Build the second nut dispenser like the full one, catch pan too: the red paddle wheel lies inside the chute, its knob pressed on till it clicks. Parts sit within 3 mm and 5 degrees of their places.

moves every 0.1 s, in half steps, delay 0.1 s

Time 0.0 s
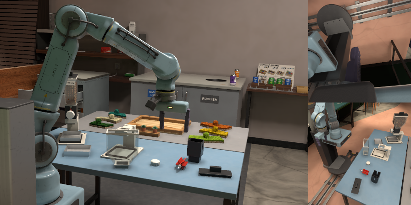C511 R513580533500600500595500470072e438496527

hold
B500495500
B500484500
B500469499
B500456499
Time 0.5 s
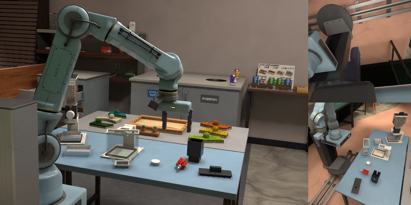C511 R517580532500600500595500470072e441496526

B500448499
B500446499
B500449499
B500458500
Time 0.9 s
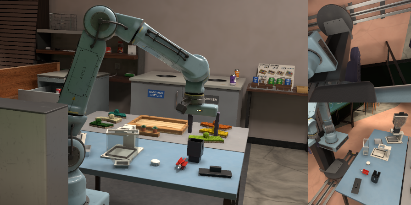C511 R539581524499600500595500470072e461496520

B500470500
B500486500
hold
hold
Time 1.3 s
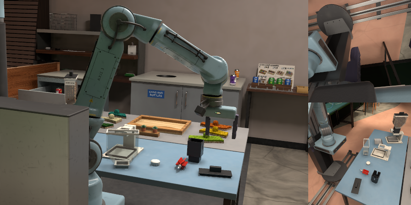C511 R549581521499600500595501470072e474496516

hold
hold
hold
R497508524500492500500
R496518550500482500500
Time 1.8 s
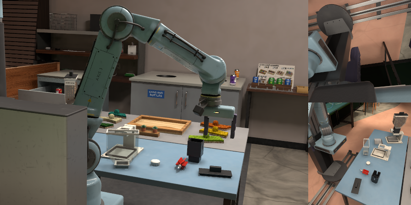C511 R548580521500600500595500470072e474496516

R498526576500472500500
R499528595500464500500
R501530601500462500500
R500530605500462500500
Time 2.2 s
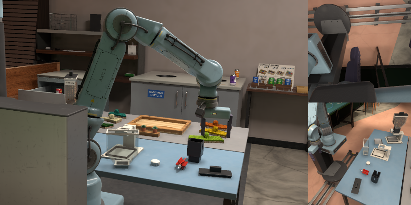C511 R548585536499600500599501489072e476497521

R502530605500462500500
R504530605500462498500
R504530605500462498500
R505528601502462500500
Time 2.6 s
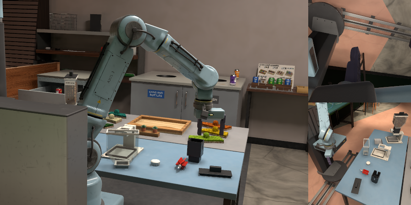C511 R548592559500600499598500519072e482502531

R507528603502462500500
R508528606500462500500
R509528604500464500500
R510528606500462500500
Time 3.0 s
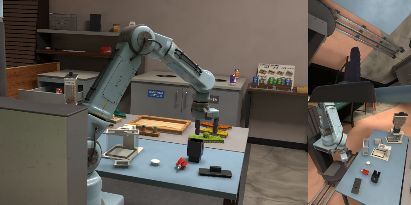C511 R549599582499600499589501546072e488509542

R510530606500462500500
R509530604502462498500
R511532604502462498500
R513532600500462500500
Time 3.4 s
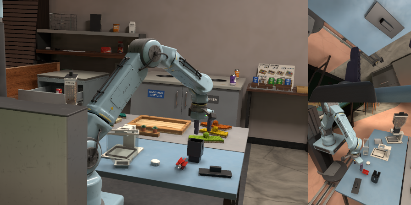C511 R551605605500600499572501570072e496520555

R511534600500462500500
R510534594500466500500
R509532580500470500500
R509530563502476500500
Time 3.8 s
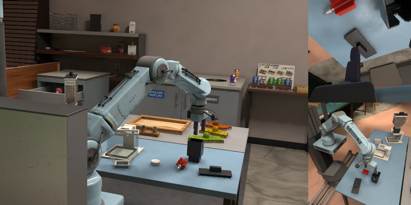C511 R553612627500600499550501587072e502537568

R507526541502482498500
R505522525500488498500
R503514512500494500500
hold
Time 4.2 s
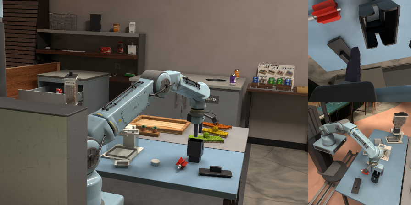C511 R554618637500600499536500593072e505549574

R500500498
hold
R498500500
R494500499
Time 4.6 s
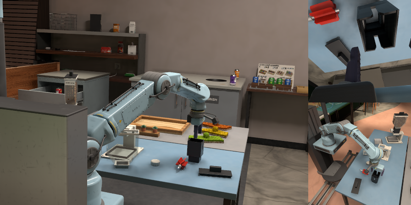C511 R554619637500600500536501593072e505550575

R488506499502500500500
R492516499
R498526500
R500538500
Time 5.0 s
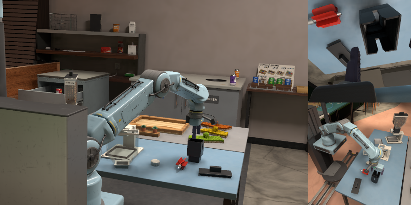C511 R553620637500600501536500593072e504548574

R500542500
R502538502
R503532506500500500495
R503522508
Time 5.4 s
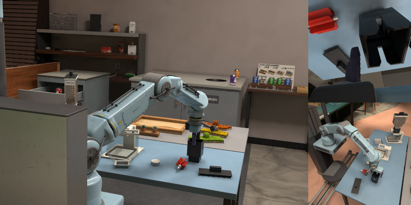C511 R553629637500600500536500593072e506552575

R503512506
hold
R500502502
R500498502500500500460
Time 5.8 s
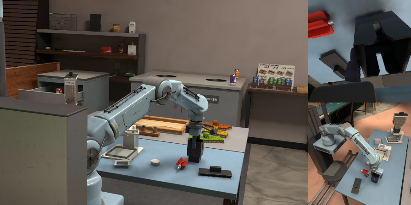C511 R553632638499600500536500593067e506555576

R500500500500500500460
R502500500500500500460
R500500500500500500490
R500500500500500500490
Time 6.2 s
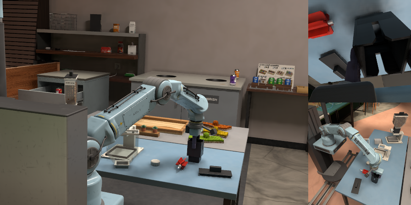C511 R553632639499600500536500593057e506555577

R500500500500500500490
hold
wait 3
R494478501500504500500
R485456504500508500500e480474502
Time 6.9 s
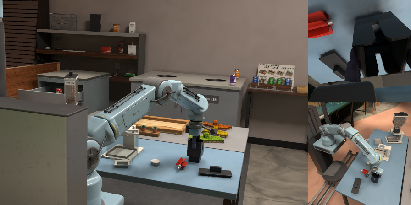C511 R553632639500600500536500593057e506555577

R469440509500518500500
R452440513500530500500
R442444516500534500500
R434446519500536500500
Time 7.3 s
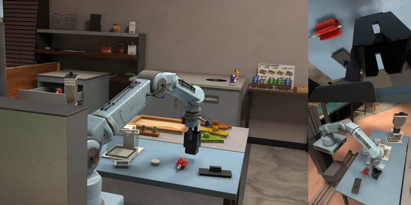C511 R547621640500600500549500587057e500547577

R429454520500536500500
R425458522500536500500
R425462522500536502500
R423464524500536502500
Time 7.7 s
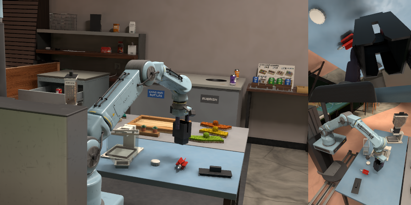C511 R532611645500600501570500571057e489538578

R423468522500536500500
R421470523500536500500
R421474523500534500500
R419474523500536500500
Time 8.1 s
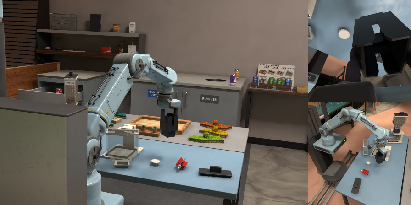C511 R515603649500600501587500549057e478533579

R419476523500536500500
R419478523500536500500
R419480523500534502500
R419482523500536502500
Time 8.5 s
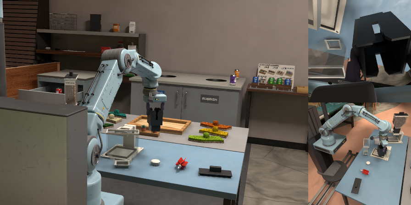C511 R497598655500600501597500523057e466530580

R419486523500536500500e444504514
R417490525498536500500
R419494525500534500500
R427498522500532500500
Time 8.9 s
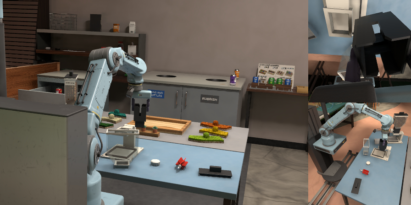C511 R479595660500600500600500496057e454530582

R438502517500526500500
R448510514500522500500
R467516510500516502500
R483518506500512502500
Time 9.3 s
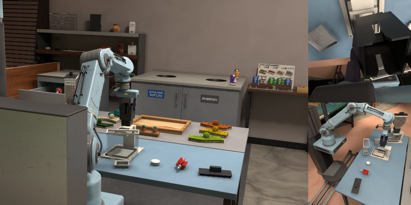C511 R465596663500600500597500475057e446532584

R494512501500506500500
R498502500
hold
hold
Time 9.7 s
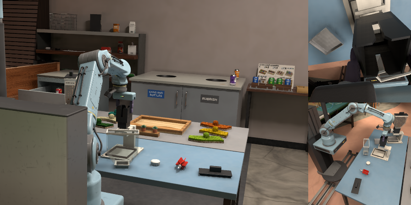C511 R463598664500600500595500470057e445533585

R500508498
R498514496498500498500
R498520496
R498524498
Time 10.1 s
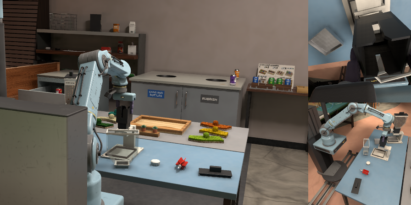C511 R463600664500600499595500470057e445534585

R500526500
R500530500
R502528500
R502520500
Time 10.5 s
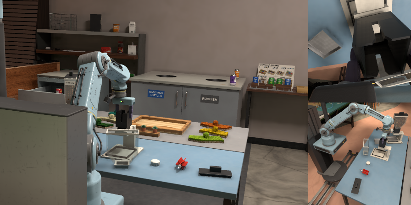C511 R462606663500600499595499470057e444535586

R502512500
R500508500
hold
R500500500500500500500
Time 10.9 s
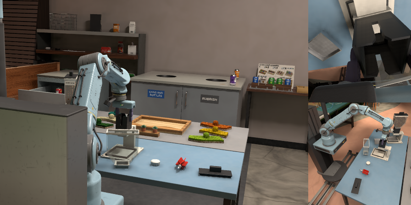C511 R462609664500600499595500470057e444536587

hold
hold
R502502500500500500515
hold
hold
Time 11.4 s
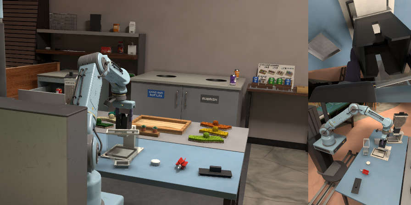C511 R462609664500600499595500470059e444536587

hold
R498498500
R494496501
R490484503
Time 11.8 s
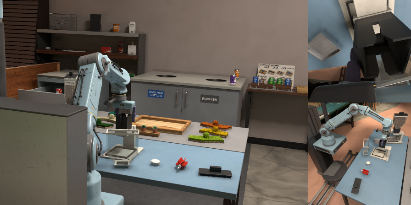C511 R462609664500600499595500470072e444536587

R492466503
R496452502
R498450500
R500464500
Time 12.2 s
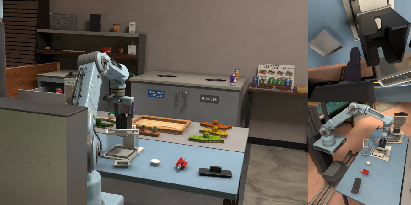C511 R461602664500600499595500470072e444535586

R500484500
hold
hold
R513488489
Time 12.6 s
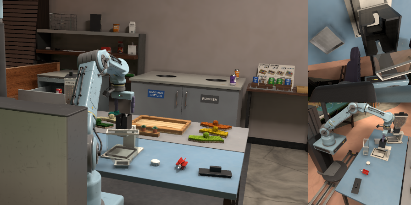C511 R461598664500600499595499470072e444534585

R531478477
R555484462
R570502449500502500465
R579514442
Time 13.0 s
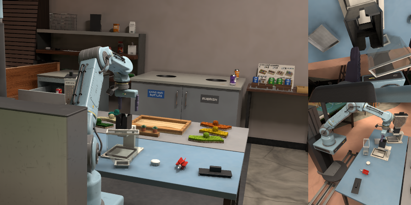C511 R467595660500600499595500470072e447529582

R579518440e525470473
R579524442
R577530444500502500500
R579532442
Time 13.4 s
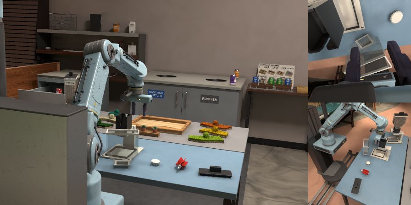C511 R485599647500600499595500469037e453522576

R577536444
R574538446
R577542444500502500500
R574544446
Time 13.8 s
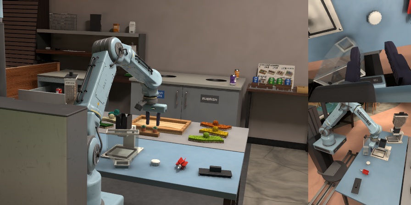C511 R502607635500600500595500468037e462520572

R572548446
R570552447
R568556451
R561560457500502500500
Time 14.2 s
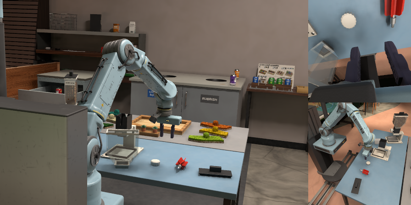C511 R518617623500600500595500467037e472522571

R552562464
R539558472e533528514
R526552481
R515544490
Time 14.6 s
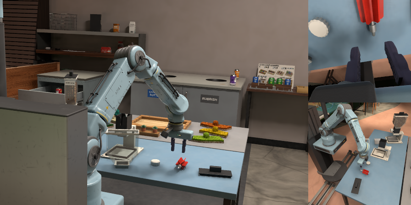C511 R529630615499600500594501467037e481527573

R507532495
R502516500
hold
R500500500
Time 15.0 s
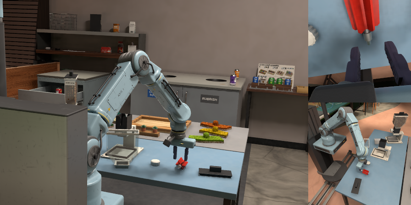C511 R531637614499600500594501467037e484531575

hold
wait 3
R498500502
hold
hold
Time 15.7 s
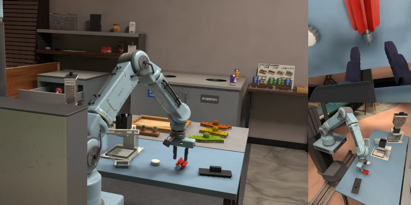C511 R531637614499600500594500467037e484531575

hold
R502510498
R502522498
R500534500
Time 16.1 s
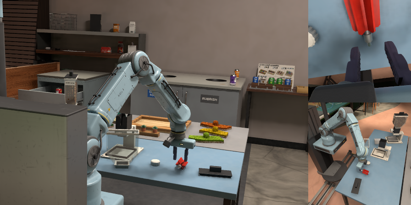C511 R531639614500600500594500467037e485532575

R500536500
R504534498
R508530497500502500487
R508518497
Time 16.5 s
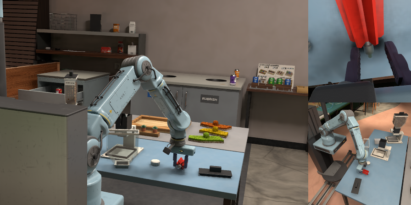C511 R532646613499600500594500466037e487536577

R506510497
R504504498
hold
hold
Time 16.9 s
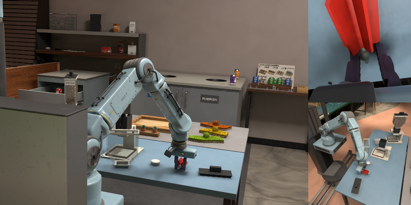C511 R533649613499600500594501466024e489538578

R500500500500500498476
hold
hold
hold
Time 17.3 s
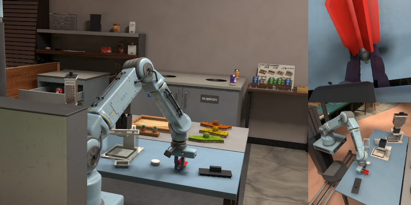C511 R533649613500600500594500466014e488538578

hold
hold
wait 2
R493478505
R483456510
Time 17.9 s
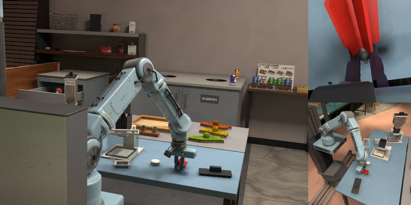C511 R533649613500600500594500466013e488538578

R464438518500498500500
R451430527
R442426534
R436426535
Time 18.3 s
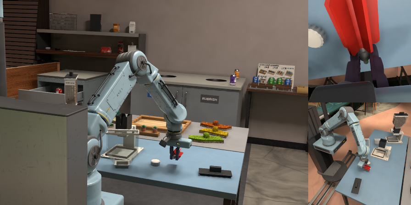C511 R526636617500600500594500466013e481530576

R434430535500498502500
R433434537
R433436539
R431436539
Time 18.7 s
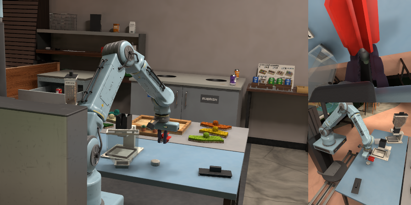C511 R512621625500600500594500467013e469522573

R429438538500498500500e447484492
R429440540
R427442542
R425442542
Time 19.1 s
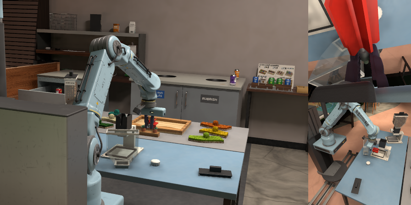C511 R496607633500600500595500468013e458518571

R421448543500498500500
R422454546
R425462544
R425474542
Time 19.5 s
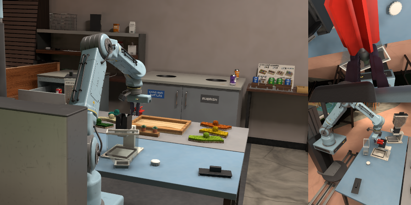C511 R479595643500600500595500469013e449518571

R436496535
R453514527500498500500
R474526515
R487526509
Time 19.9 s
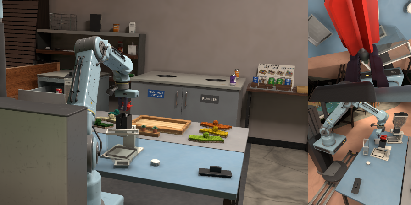C511 R466593650500600499595499469013e444521574

R496516502
R500506500
hold
hold
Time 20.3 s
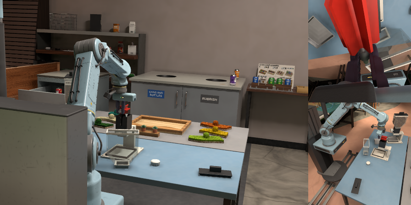C511 R464597651500600500595500470013e443522575

hold
R500504500
R500510500
R500518500
R500524500
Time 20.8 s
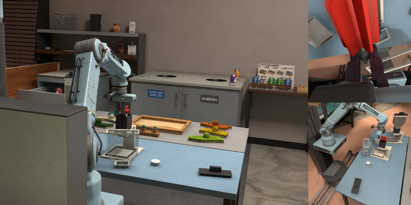C511 R464599651500600499595500470013e443522576

R500530500502500500500
R500534500
R502536500
R502538500
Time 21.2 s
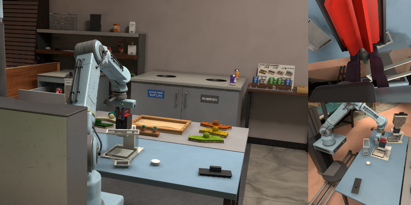C511 R464606651500600500595500470013e443524577

R500538500
R498534500
R500524500
R500516500
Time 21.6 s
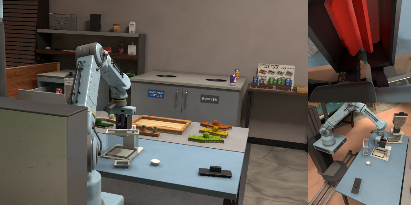C511 R464613651500600500595500470013e443526580

hold
hold
hold
R500500500500500500523
hold
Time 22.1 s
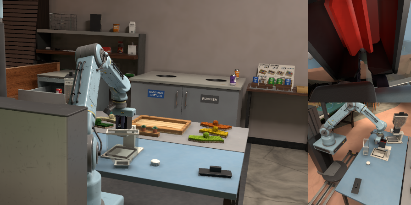C511 R464615651500600500595500470013e443527580

hold
hold
hold
hold
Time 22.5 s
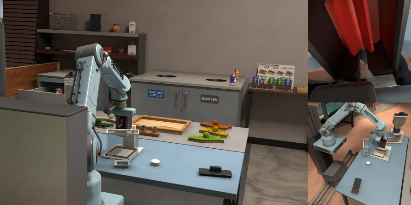C511 R464615651500600500595500469036e443527580

R498500502
R492498503
R490484503
R492464501e489490491
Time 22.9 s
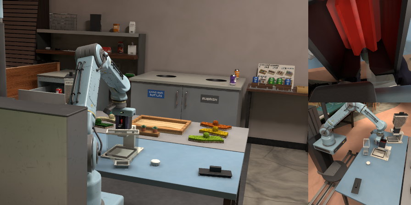C511 R463615651500600500595500469036e443527580

R496452500
R498450502
R500462500
R500484500
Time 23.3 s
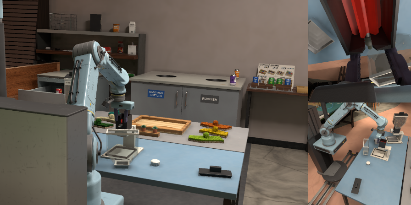C511 R462606652500600500595500469036e441524578

hold
hold
hold
R500492498500508498500
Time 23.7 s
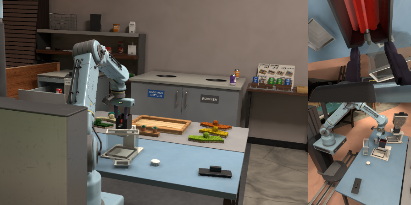C511 R462603652500600500595500470036e442524577

R500484496502518496500
R503480488505528494500
R504480480505534494535
R505482474505536494500
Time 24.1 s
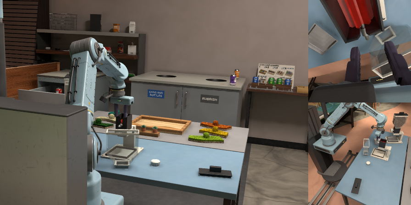C511 R463600650503600502589498455036e439522575

R505486470505538492500
R505492470505538492500
R505494470505536494500
R506496468505538494500
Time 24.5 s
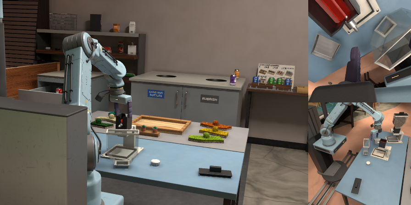C511 R463598644509599504573496431071e435517570

R506498468505538492500
R506502468505536492500
R508504467505536492500
R508506469505538492500
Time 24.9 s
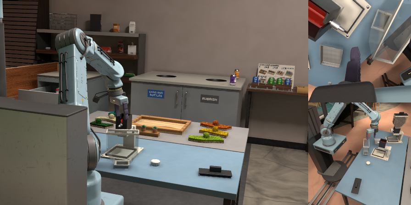C511 R465597637516599505550496414071e429514565

R507508471505538494500e469500490
R507512471505536494500
R509514475503534494500
R508516481503530494500
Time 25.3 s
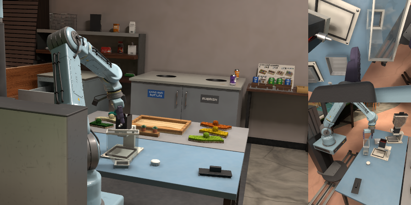C511 R467599630522598503524498403071e423514562

R507516489503524494500
R505512492502518496500
R502510496502514498500
hold
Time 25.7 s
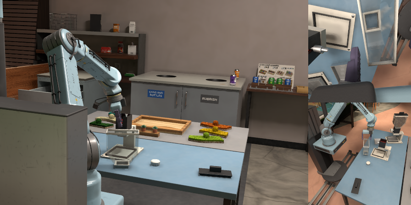C511 R468602628525597501507499400071e419516563

R500502500
hold
hold
R506512501
R510528501498500498500
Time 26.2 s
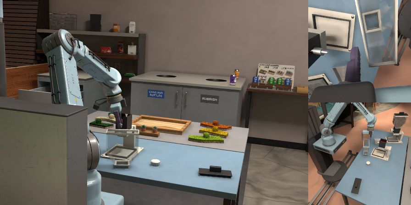C511 R468603628526597501505500400071e419516563

R512540501
R512546501
R512542497
R511536495500500500497
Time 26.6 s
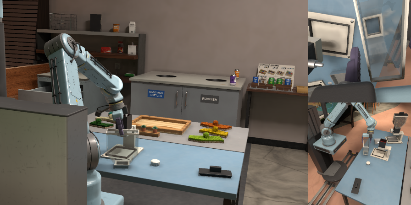C511 R471612628527596500505499400071e419520568

R505524492500500500507
R503512492
R502504496
hold
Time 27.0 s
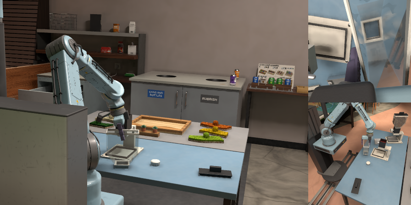C511 R472616626527596500505499400068e420522570

R500500500
R500500500500500500460
R500500500500500500460
R500500500500500500460
R500500498500500500460
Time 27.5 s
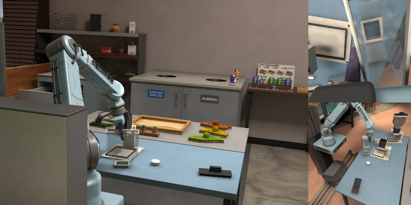C511 R472617626526596500505499400058e420522570

R500500500500500500490
R500500500500500500490
R500500500500500500490
hold
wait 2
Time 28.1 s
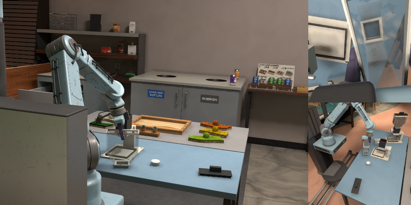C511 R472617626526596500505499400058e420522570

hold
R498478500500496500500
R496454500500492500500
R494434499500482500500
R490426501500472500500
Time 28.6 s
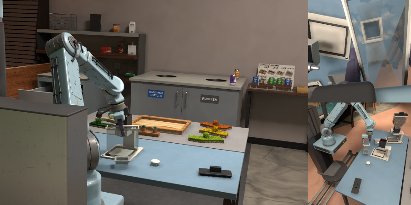C511 R472610626526596502510499400058e420519567

R488422503500466500500
R485420506500464500500
R483422512500464500500
R482422518500466500500
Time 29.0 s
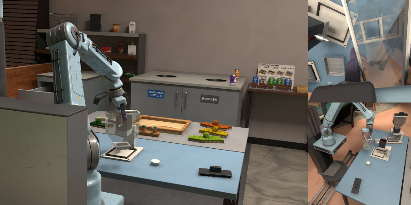C511 R469593627525596508535499406058e424510557

R485424525500466500500
R486426533500464500500
R488428539500464500500
R487432545500464500500
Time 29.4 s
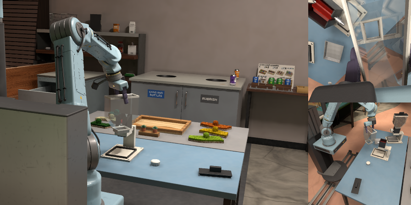C511 R465576633522597515559499419058e429505551

R488436553500464500500
R492444557500466500500
R493450566502466502500
R496460570502466502500
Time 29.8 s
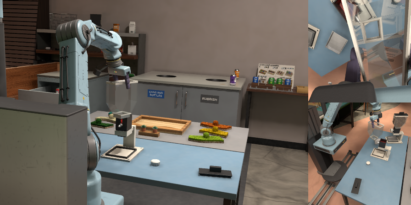C511 R463563645517597519578499438058e433507555

R498476572502466500500
R498492570502468500500
R500510556500474500500
R502526538500478500500
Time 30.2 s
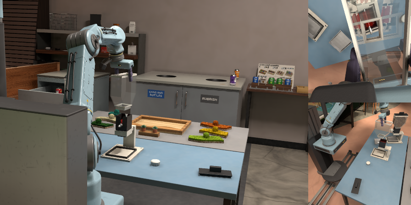C511 R462559660510597523591500459058e438515567

R500528522502482500500
R499522508502488500500
R500512500
hold
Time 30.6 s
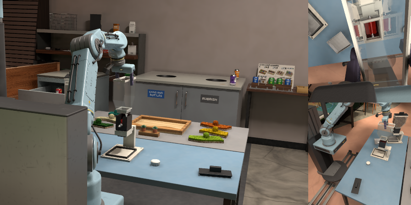C511 R462564664507597525595501470058e441519572

hold
hold
R500506500500500498500
R500512502
R498518502
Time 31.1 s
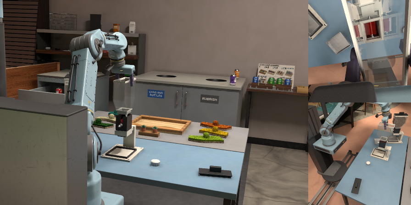C511 R462566664508597525595500470058e441518572

R500518500
R500518498e490502503
R500516500
R500512500
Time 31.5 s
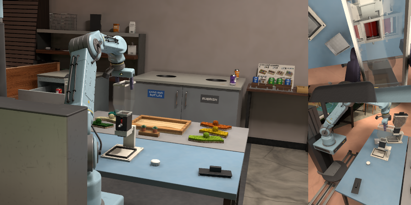C511 R462570665508597525595500470058e439519572

R500506500
R500502500498500500500
hold
hold
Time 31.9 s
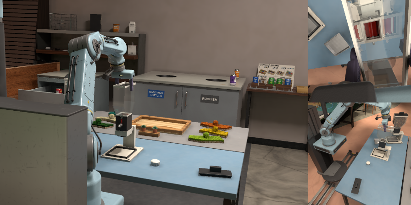C511 R462571665508597524595500470058e439519572

hold
R500500500500500500514
hold
hold
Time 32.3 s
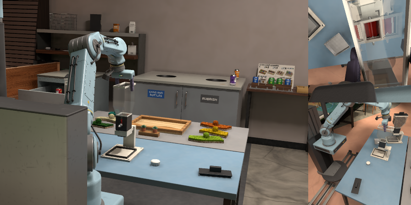C511 R462571665508597524595500470065e439519573

hold
hold
R496498500
R490492499
R489472495
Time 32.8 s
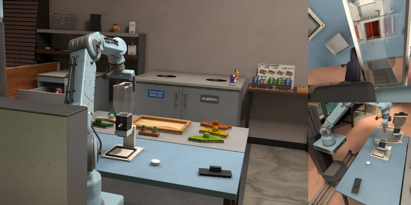C511 R462571665508597524595500470072e439519573

R491452489
R496444485
R495452487
R497470494
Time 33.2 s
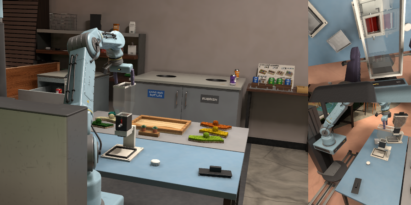C511 R460562663508597524595500470072e439517570

hold
R502500500
hold
hold
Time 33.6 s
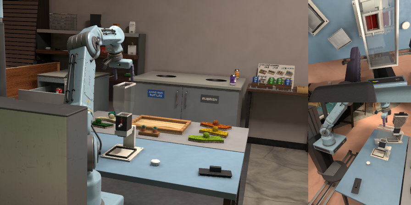C511 R460558662508597524595500470072e439517570

hold
R515488488502506498500
R537480474502514498500
R565486459502522496500
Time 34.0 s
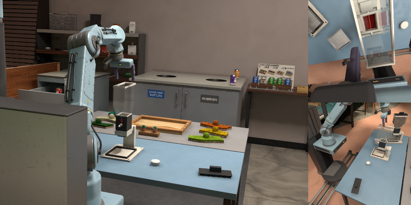C511 R462557660509596525594499467072e439516569

R586506453502526496466
R594518450502528496500
R594528450502528496500
R594538454502530496500
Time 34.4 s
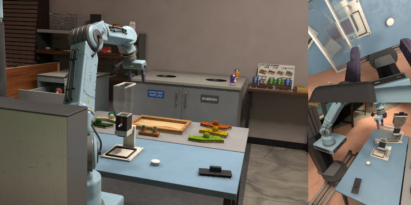C511 R481559650517596524586498449052e442510562

R591542456503530494500
R591546456503530494500
R587550457502528496500e511504507
R587554457502528496500
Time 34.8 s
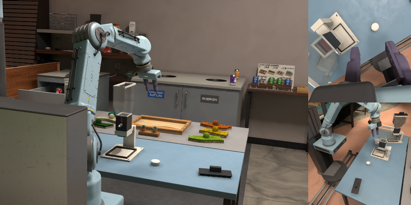C511 R501568640525594521572497431038e446509559

R583556461503530494500
R585560459503530494500
R583562461502530496500
R583566461502530496500
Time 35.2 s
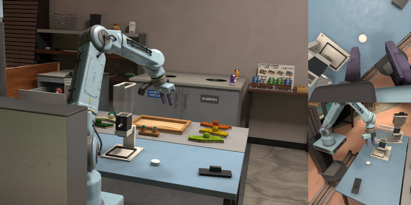C511 R520581631532593517555496416038e450511563

R579566463503528494500
R578568464503528494500
R576570466502528496500
R576574466502530496500
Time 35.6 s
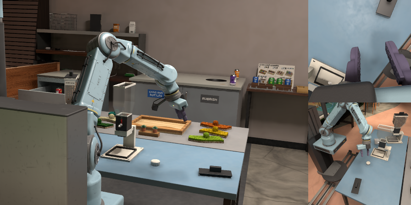C511 R537596624539592511535496407038e456517570

R574576466503530494500
R572578468503530494500
R568576471503528494500
R565578473502528496500
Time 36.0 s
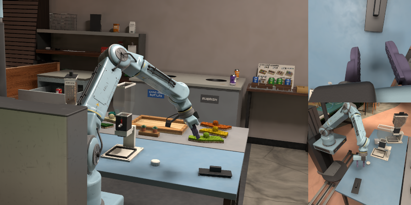C511 R554613616543590503513497401038e466528579

R561576477502526496500
R553570480502524496500
R540556484502520496500
R527540491502514496500
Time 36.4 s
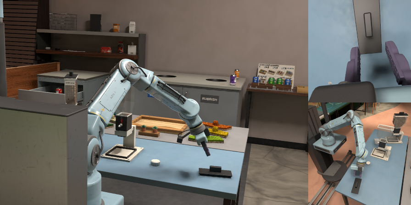C511 R566629611546589496494499400038e475542586

R519530496500510498500
R510516497
hold
hold
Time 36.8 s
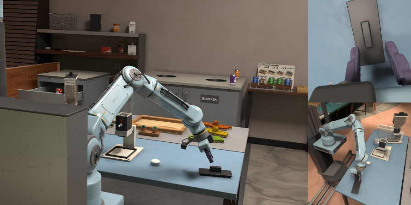C511 R570634610546588494488500401038e479549589

hold
R504512500
R510524501
R516534502
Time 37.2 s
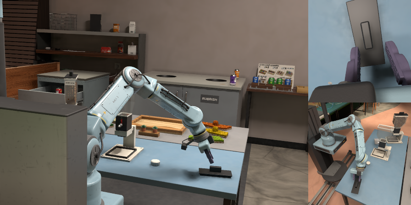C511 R570636610546588494488499401038e479550589

R520538500
R519538494
R515530492500498500487
R509518491
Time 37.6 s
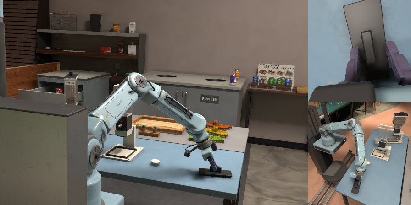C511 R574644610546588494488499401037e484555590

R505510491
Re498504502
hold
hold
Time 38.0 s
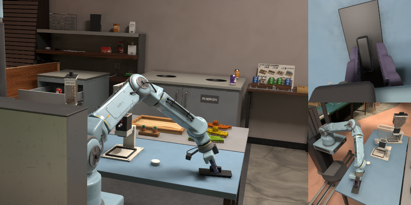C511 R575646608546588494489500401025e486557590

R500500500500500500475
hold
hold
hold
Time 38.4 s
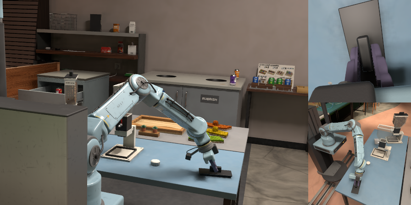C511 R575646608546588494489500401015e485557590

hold
hold
hold
hold
R492476503500498500500
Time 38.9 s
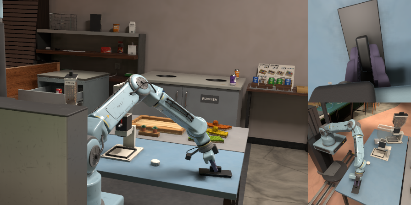C511 R575646608546588494489500401014e485557590

R481450508500494500500
R466428516500486500500
R453418525500478500500
R445412528500474500500
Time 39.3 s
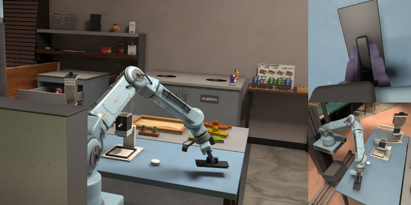C511 R570634611547588498497500400014e481549588

R442412530500472500500
R440416532500472500500
R438418533500472500500
R434418535500472502500
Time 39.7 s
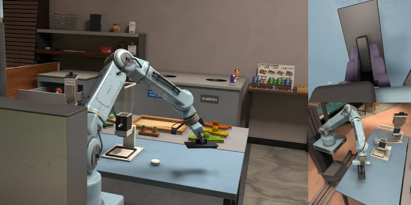C511 R557615618546588508518500402014e471532581

R434420535500474502500
R434420535500472500500
R434422535500472500500
R430422536500472500500
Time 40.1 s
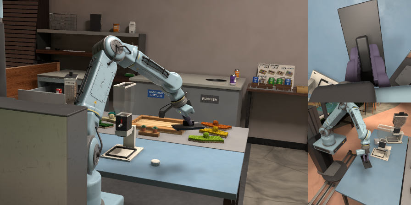C511 R542597626543588518538500408014e461520572

R427426538500474500500
R425428540500472500500
R423428540500472500500
R423430540500472500500
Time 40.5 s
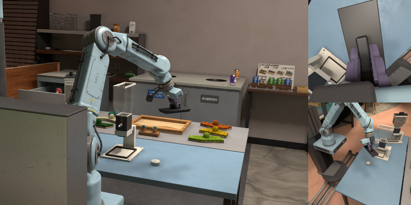C511 R526581634539588526557500418014e453512564

R423434542500472500500
R421436541500472500500e476486483
R419438543500472500500
R415440543500472500500
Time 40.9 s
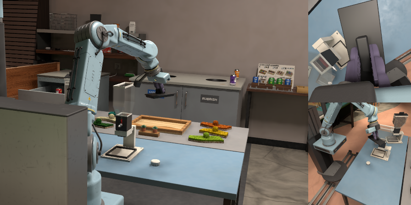C511 R508566643533588534573499432014e448508558

R415444543500472500500
R413452545500472500500
R408456548500472500500
R408466546500474500500
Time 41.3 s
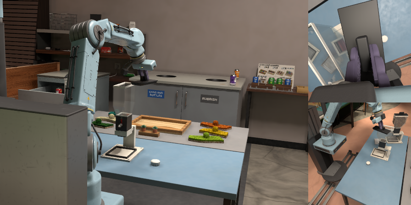C511 R489554652525588540586499448014e444507556

R413478545500474500500
R425500538500478502500
R440516532502482502500
R464526518502486500500
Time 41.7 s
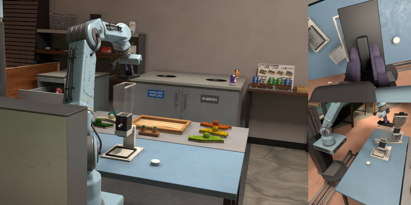C511 R471552661517589543593500464014e441509560

R483528508500490500500
R496518502
hold
hold
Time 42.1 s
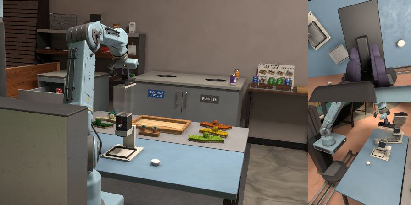C511 R467556663514588544595500470014e440509561

hold
R500506502
R500514502
R500518502
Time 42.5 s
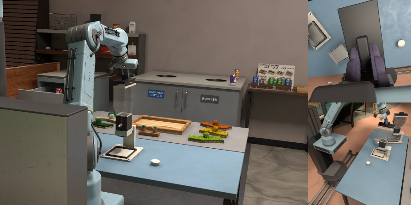C511 R467557663514588544595500470014e440510561

R500516502
R500514500
R500510500
R500506500
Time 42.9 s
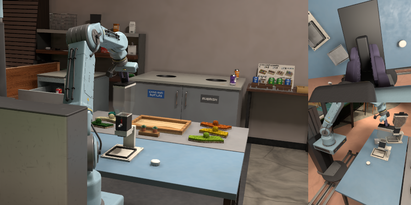C511 R467561663514588544595500470014e440510561

hold
R500502500
hold
hold
hold
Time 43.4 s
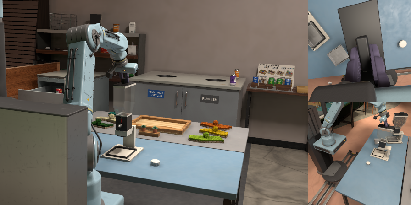C511 R467561663514588545595500470014e440510561

R500500500500500500523
hold
hold
hold
hold
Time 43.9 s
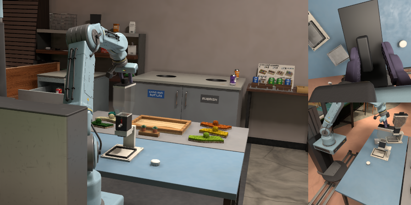C511 R467561663514588545595500470038e440510561

hold
R498498500
R492496501
R488486497
R485470486
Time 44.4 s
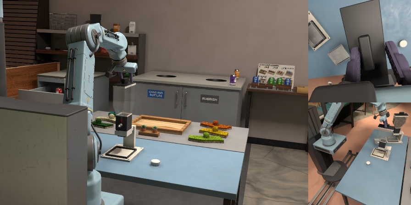C511 R466561663514588545595500470038e439510561

R488458479
R491456477
R496468483
hold
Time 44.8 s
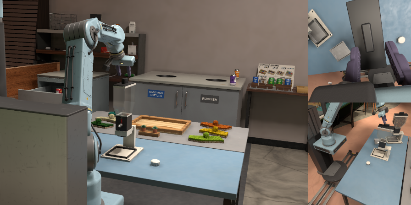C511 R464552659514588545595500470038e439507557

R500498500
hold
hold
R484500484500506500500
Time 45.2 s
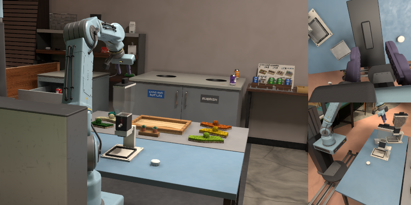C511 R464551659514588545595500470038e439506556

R465502470500514500500e467486468
R444518460502522498500e452486460
R432542458502526498487
R426556460500530498500
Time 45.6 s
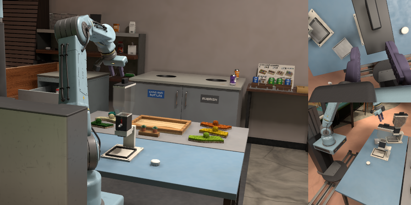C511 R455554652520588543591499459038e433504550

R426562464500530498500
R425568471500530498500
R426572476500532498500
R430574480500530498500
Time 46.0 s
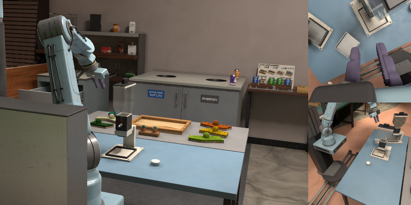C511 R439568644531587538579499439025e420504545

R429580484500530498500
R433580486500530498500
R435582491502530498500e417556519
R436584495502530498500
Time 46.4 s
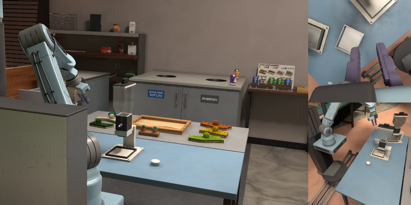C511 R424585641540586531563498423025e404512547

R436586499500530498500
R443588504500530498500
R447590508502530500500
R453592511502530500500
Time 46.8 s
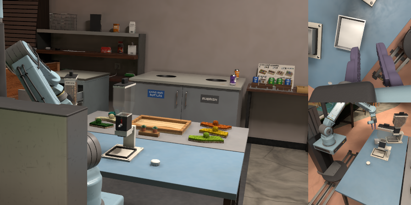C511 R411604641548585522544498410025e387528553

R458594513500530498500
R466594516500528498500
R476590519502526498500
R492578517502524500500
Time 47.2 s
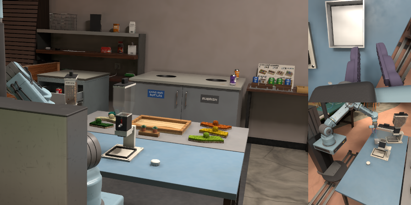C511 R402625644553584511522499403025e378547562

R501566512500520500500
R509548507500514500500
R510532503500508500500
R508516503500504500500
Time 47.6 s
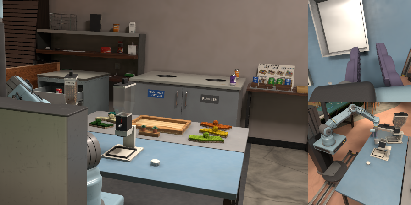C511 R403638646554584504509499400025e377560569

hold
hold
hold
R504508496
R511516493502500500500
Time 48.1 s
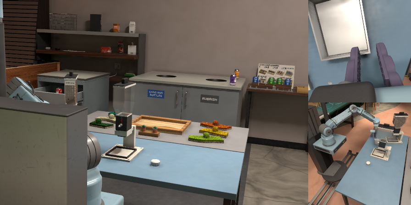C511 R404639646554584503507499400025e377562570

R517524496
R518526498
R519526496
R515522492500500500487
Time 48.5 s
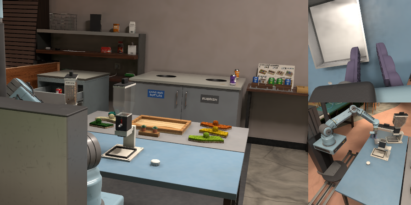C511 R407644645554584504507500400025e377563570

R509514493
R505508492
hold
R500500498
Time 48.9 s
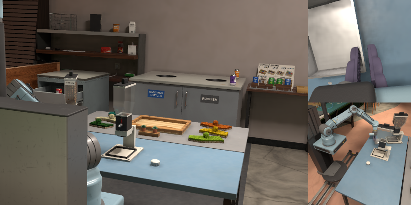C511 R409647644554584504508500400012e377564570

hold
R500500500500500500488
hold
hold
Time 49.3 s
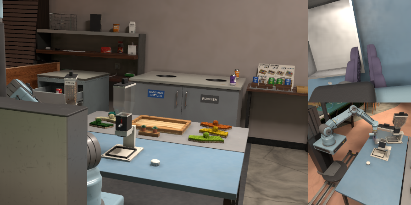C511 R409647643554584504508500400008e377564570

hold
hold
hold
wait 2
R509484491500498500500
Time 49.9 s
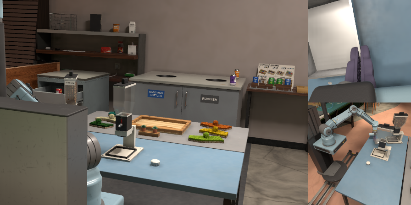C511 R409647643554584504508500400002e377564570

R520468482500492500500
R535462474500482500500
R548470469500472498500
R558476468500466498500
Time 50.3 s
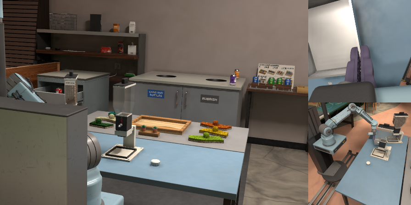C511 R413642640554584508515500401002e377556567

R564480471500466500500
R571486480500466500500
R572488486500466500500
R574490490500466500500
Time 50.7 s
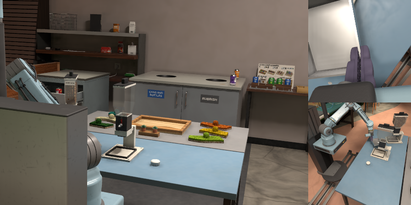C511 R427638634550584521540500408002e383542563

R573492496500466500500
R574496502502466500500
R574498508502466500500
R575498512500464498500
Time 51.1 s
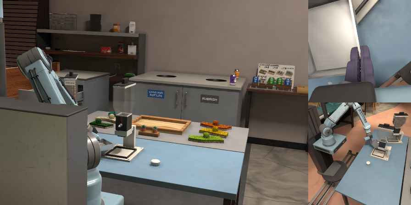C511 R443636634542584534562500422002e397532567

R574500518500464498500
R572502522500466500500
R570504524500466500500
R567504528502466500500
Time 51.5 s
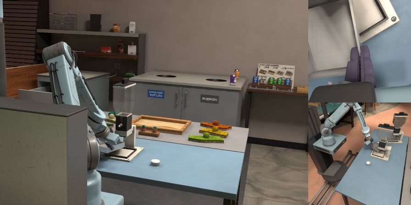C511 R459637637532584543581499441002e418527574

R559506529502470502500
R549508528500474500500
R540508525500478500500
R528508519500484500500
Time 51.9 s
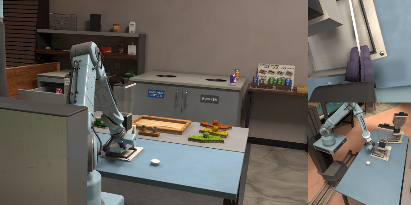C511 R472638644521584550592500462002e440526579

R521506512502490500500
R507504507502494500500
hold
hold
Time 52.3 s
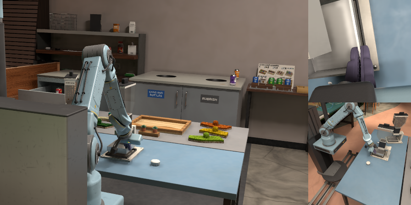C511 R477640647516584552596500470002e450527580

hold
R500506498
R500512496500502502500
R500516496
R500516498
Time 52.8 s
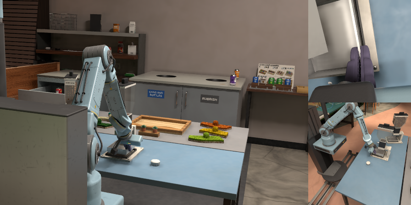C511 R477641646516584552595500470002e450528581

R500514500
R500510502
R500506500
hold
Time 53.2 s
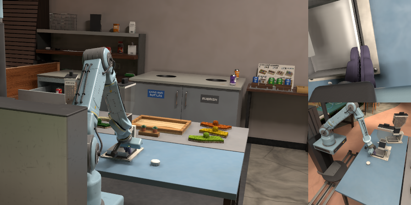C511 R477644646516584552595501470002e449530583

hold
hold
R500502500500500500519
hold
hold
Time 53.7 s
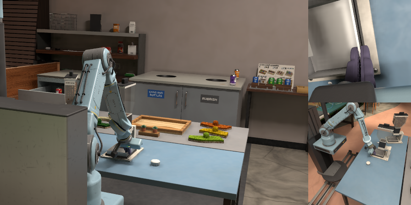C511 R477645646516584552595501470005e449530583

hold
R500498500
R496498500
R494494499
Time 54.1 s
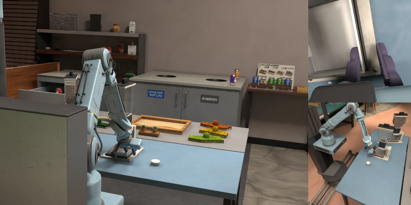C511 R477645646516584552595501470025e449531583

R491478489
R490464479
R489458475
R491464477
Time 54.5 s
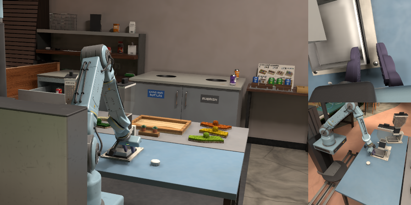C511 R475640644516584552595501470025e448526580

R496478485
hold
R500502500
hold
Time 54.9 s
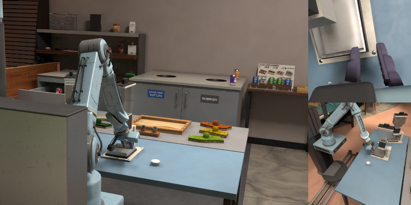C511 R474635641516584552595501470025e447522575

R500498498498500500500
R505488492494506503500
R512480483489512507500
R530478479483518512500
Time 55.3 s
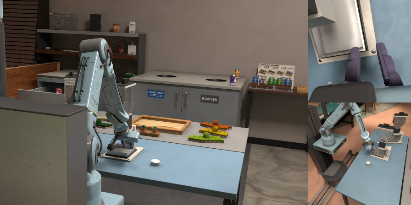C511 R474634640516585550595501468025e448521574

R549484479478522514539
R562490483476524513500
R562496487476524515500
R563506491476524517500
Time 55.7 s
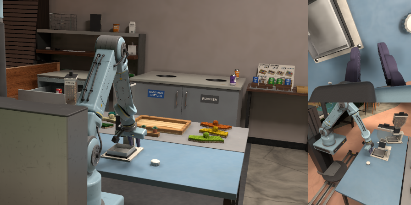C511 R483630635515593534588503453031e465518569

R563512491476524515500
R559518493476524515500
R553524494476522513500
R543528495481520512500e544542519
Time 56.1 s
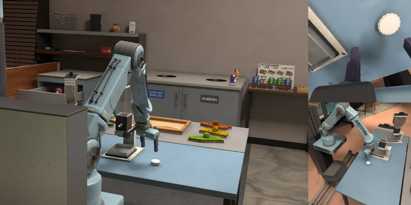C511 R497632634507599514578503437064e481524569

R528530497485516510500
R516526498489512507500
R506520499491508505500
R502510500
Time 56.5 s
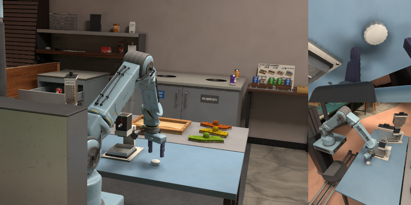C511 R504639633501600502569501428064e488532573

hold
hold
R500500500
R500502500
R500510500
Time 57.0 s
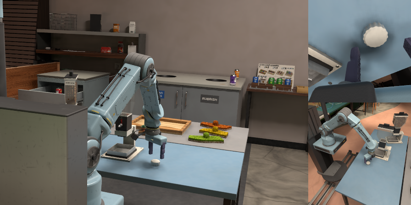C511 R504640633500600500568500427064e489533574

R500518502500502500500
R500528502
R500532500
R502532496
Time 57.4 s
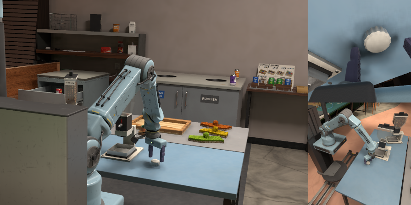C511 R504645633500600500567500426064e489536576

R505526494500500500487
R505518494
R507508495
R504502496
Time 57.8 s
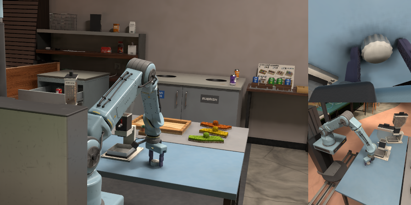C511 R505650632500600500567500426051e490539577

hold
R500500500500500500460
R500500500500500500460
R500500498500500500460
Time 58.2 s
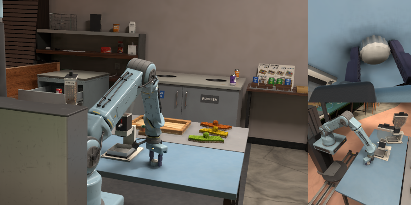C511 R505650632500600500567500426041e491539577

R500500498500500500490
R500500500500500500490
R500500500500500500490
hold
R500500500
hold
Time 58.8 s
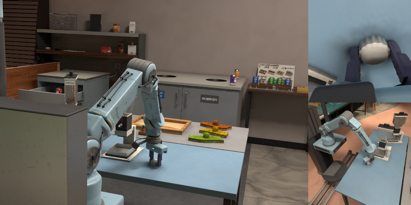C511 R505650632500600500567500426040e491539577

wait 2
R492482499502500498500
R486464500508500497500
R478460502519500494500
R472464503529500491500
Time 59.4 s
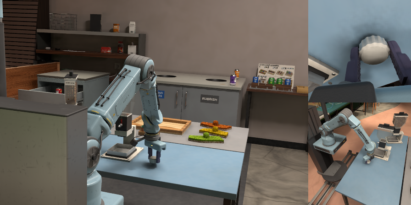C511 R503645632502600504567502426040e489535575

R465464504535500490500
R463464504536500488500
R463468504536500488500
R461468506536500488500
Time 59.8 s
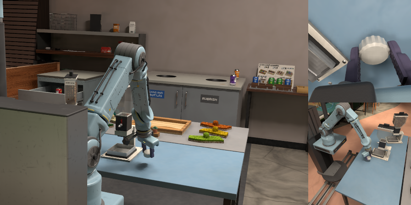C511 R496637632510595530568516428040e480524570

R461470506536500488500
R459470505536500488500
R459468505538500488500
R461468506536500488500
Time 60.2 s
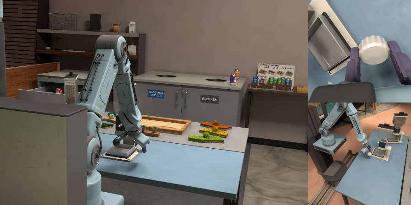C511 R487631633517582554570528434040e464517569

R461470506536500488500
R459470505536500488500
R457470507536500488500
R459470507536500488500
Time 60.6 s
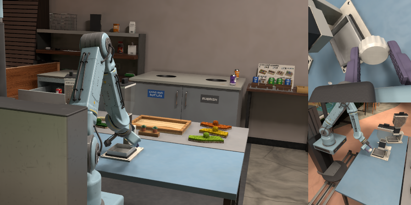C511 R478624635524563574573538443040e450516569

R459472507538500488500
R457472509538500488500
R456472511536500488500e454522519
R456470511536500488500
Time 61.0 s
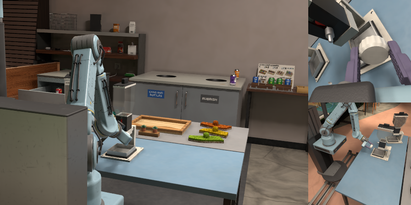C511 R469617636528539588577546455040e441518572

R458472515535500490500
R464476518533500492500
R471480523529500491500
R481484524525500493500
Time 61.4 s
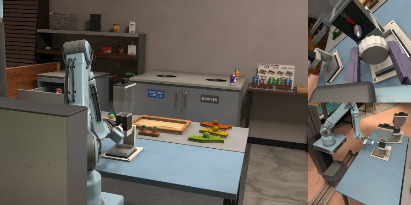C511 R461611639531514594580549467040e432524576

R490490521519500494500
R498496516513500495500
R501498508
R502500504502500500500
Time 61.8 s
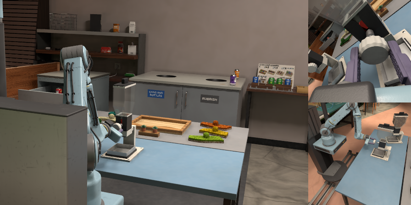C511 R459609643531501595582549473040e429529580

hold
hold
hold
R502500504
R505500511
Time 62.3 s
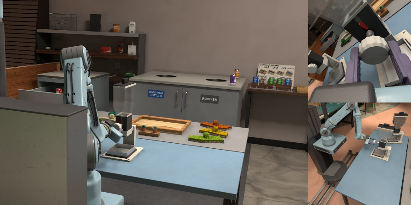C511 R459609643531501595582550473040e429529580

R506500515
R506500517
R504498517
R504498515
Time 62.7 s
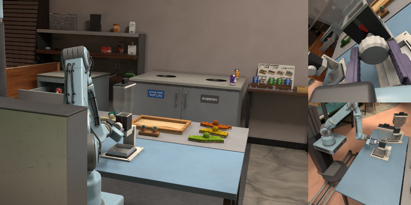C511 R460609646531500595582550473040e429530581

R505500513
R505500513
R505500513
R503500508
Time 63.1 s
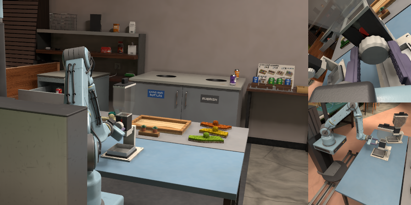C511 R461609650531501595582550473040e430530581

R503500506
hold
R500500500
R499500494
hold
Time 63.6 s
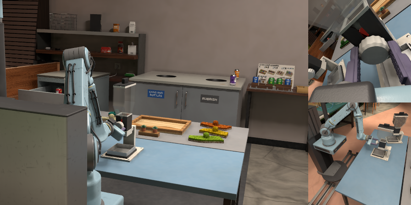C511 R461609650531501595582550473040e430530581

hold
hold
R500500500502500500523
hold
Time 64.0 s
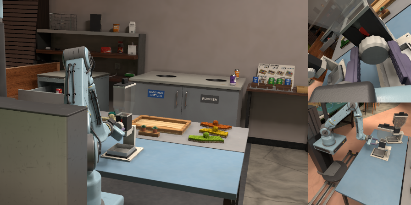C511 R461609649531501595582550473040e430530581

hold
hold
hold
R494496499
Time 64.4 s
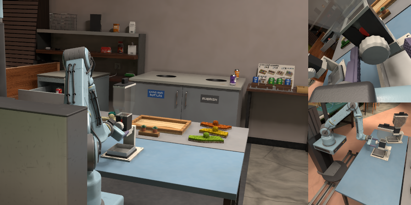C511 R461609649531500595582550474064e430531581

R489494495
R484494478
R481498458498500500508
R477496437488500503500
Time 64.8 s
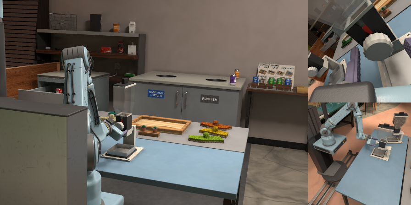C511 R459608647531500595582550473064e429529580

R474494427475500507500
R476492431466500512500
R482492444464500512500
R485492452464500512500
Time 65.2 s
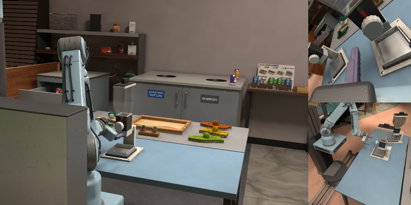C511 R454607633530517594580549465072e428518569

R485492458467500510500
R491496475479498506500
hold
hold
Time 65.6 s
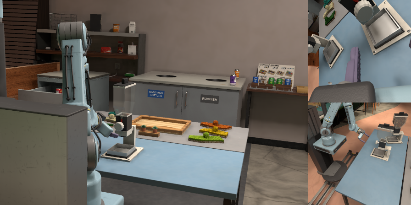C511 R451605624528539588577546455072e432507555

hold
hold
hold
hold
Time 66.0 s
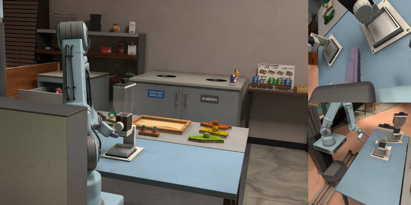C511 R451606624528539588577546455072e432507555

hold
hold
hold
hold
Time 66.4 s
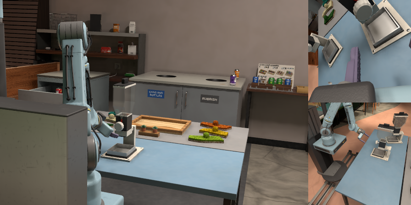C511 R451606624528539588577546455072e432507555

done
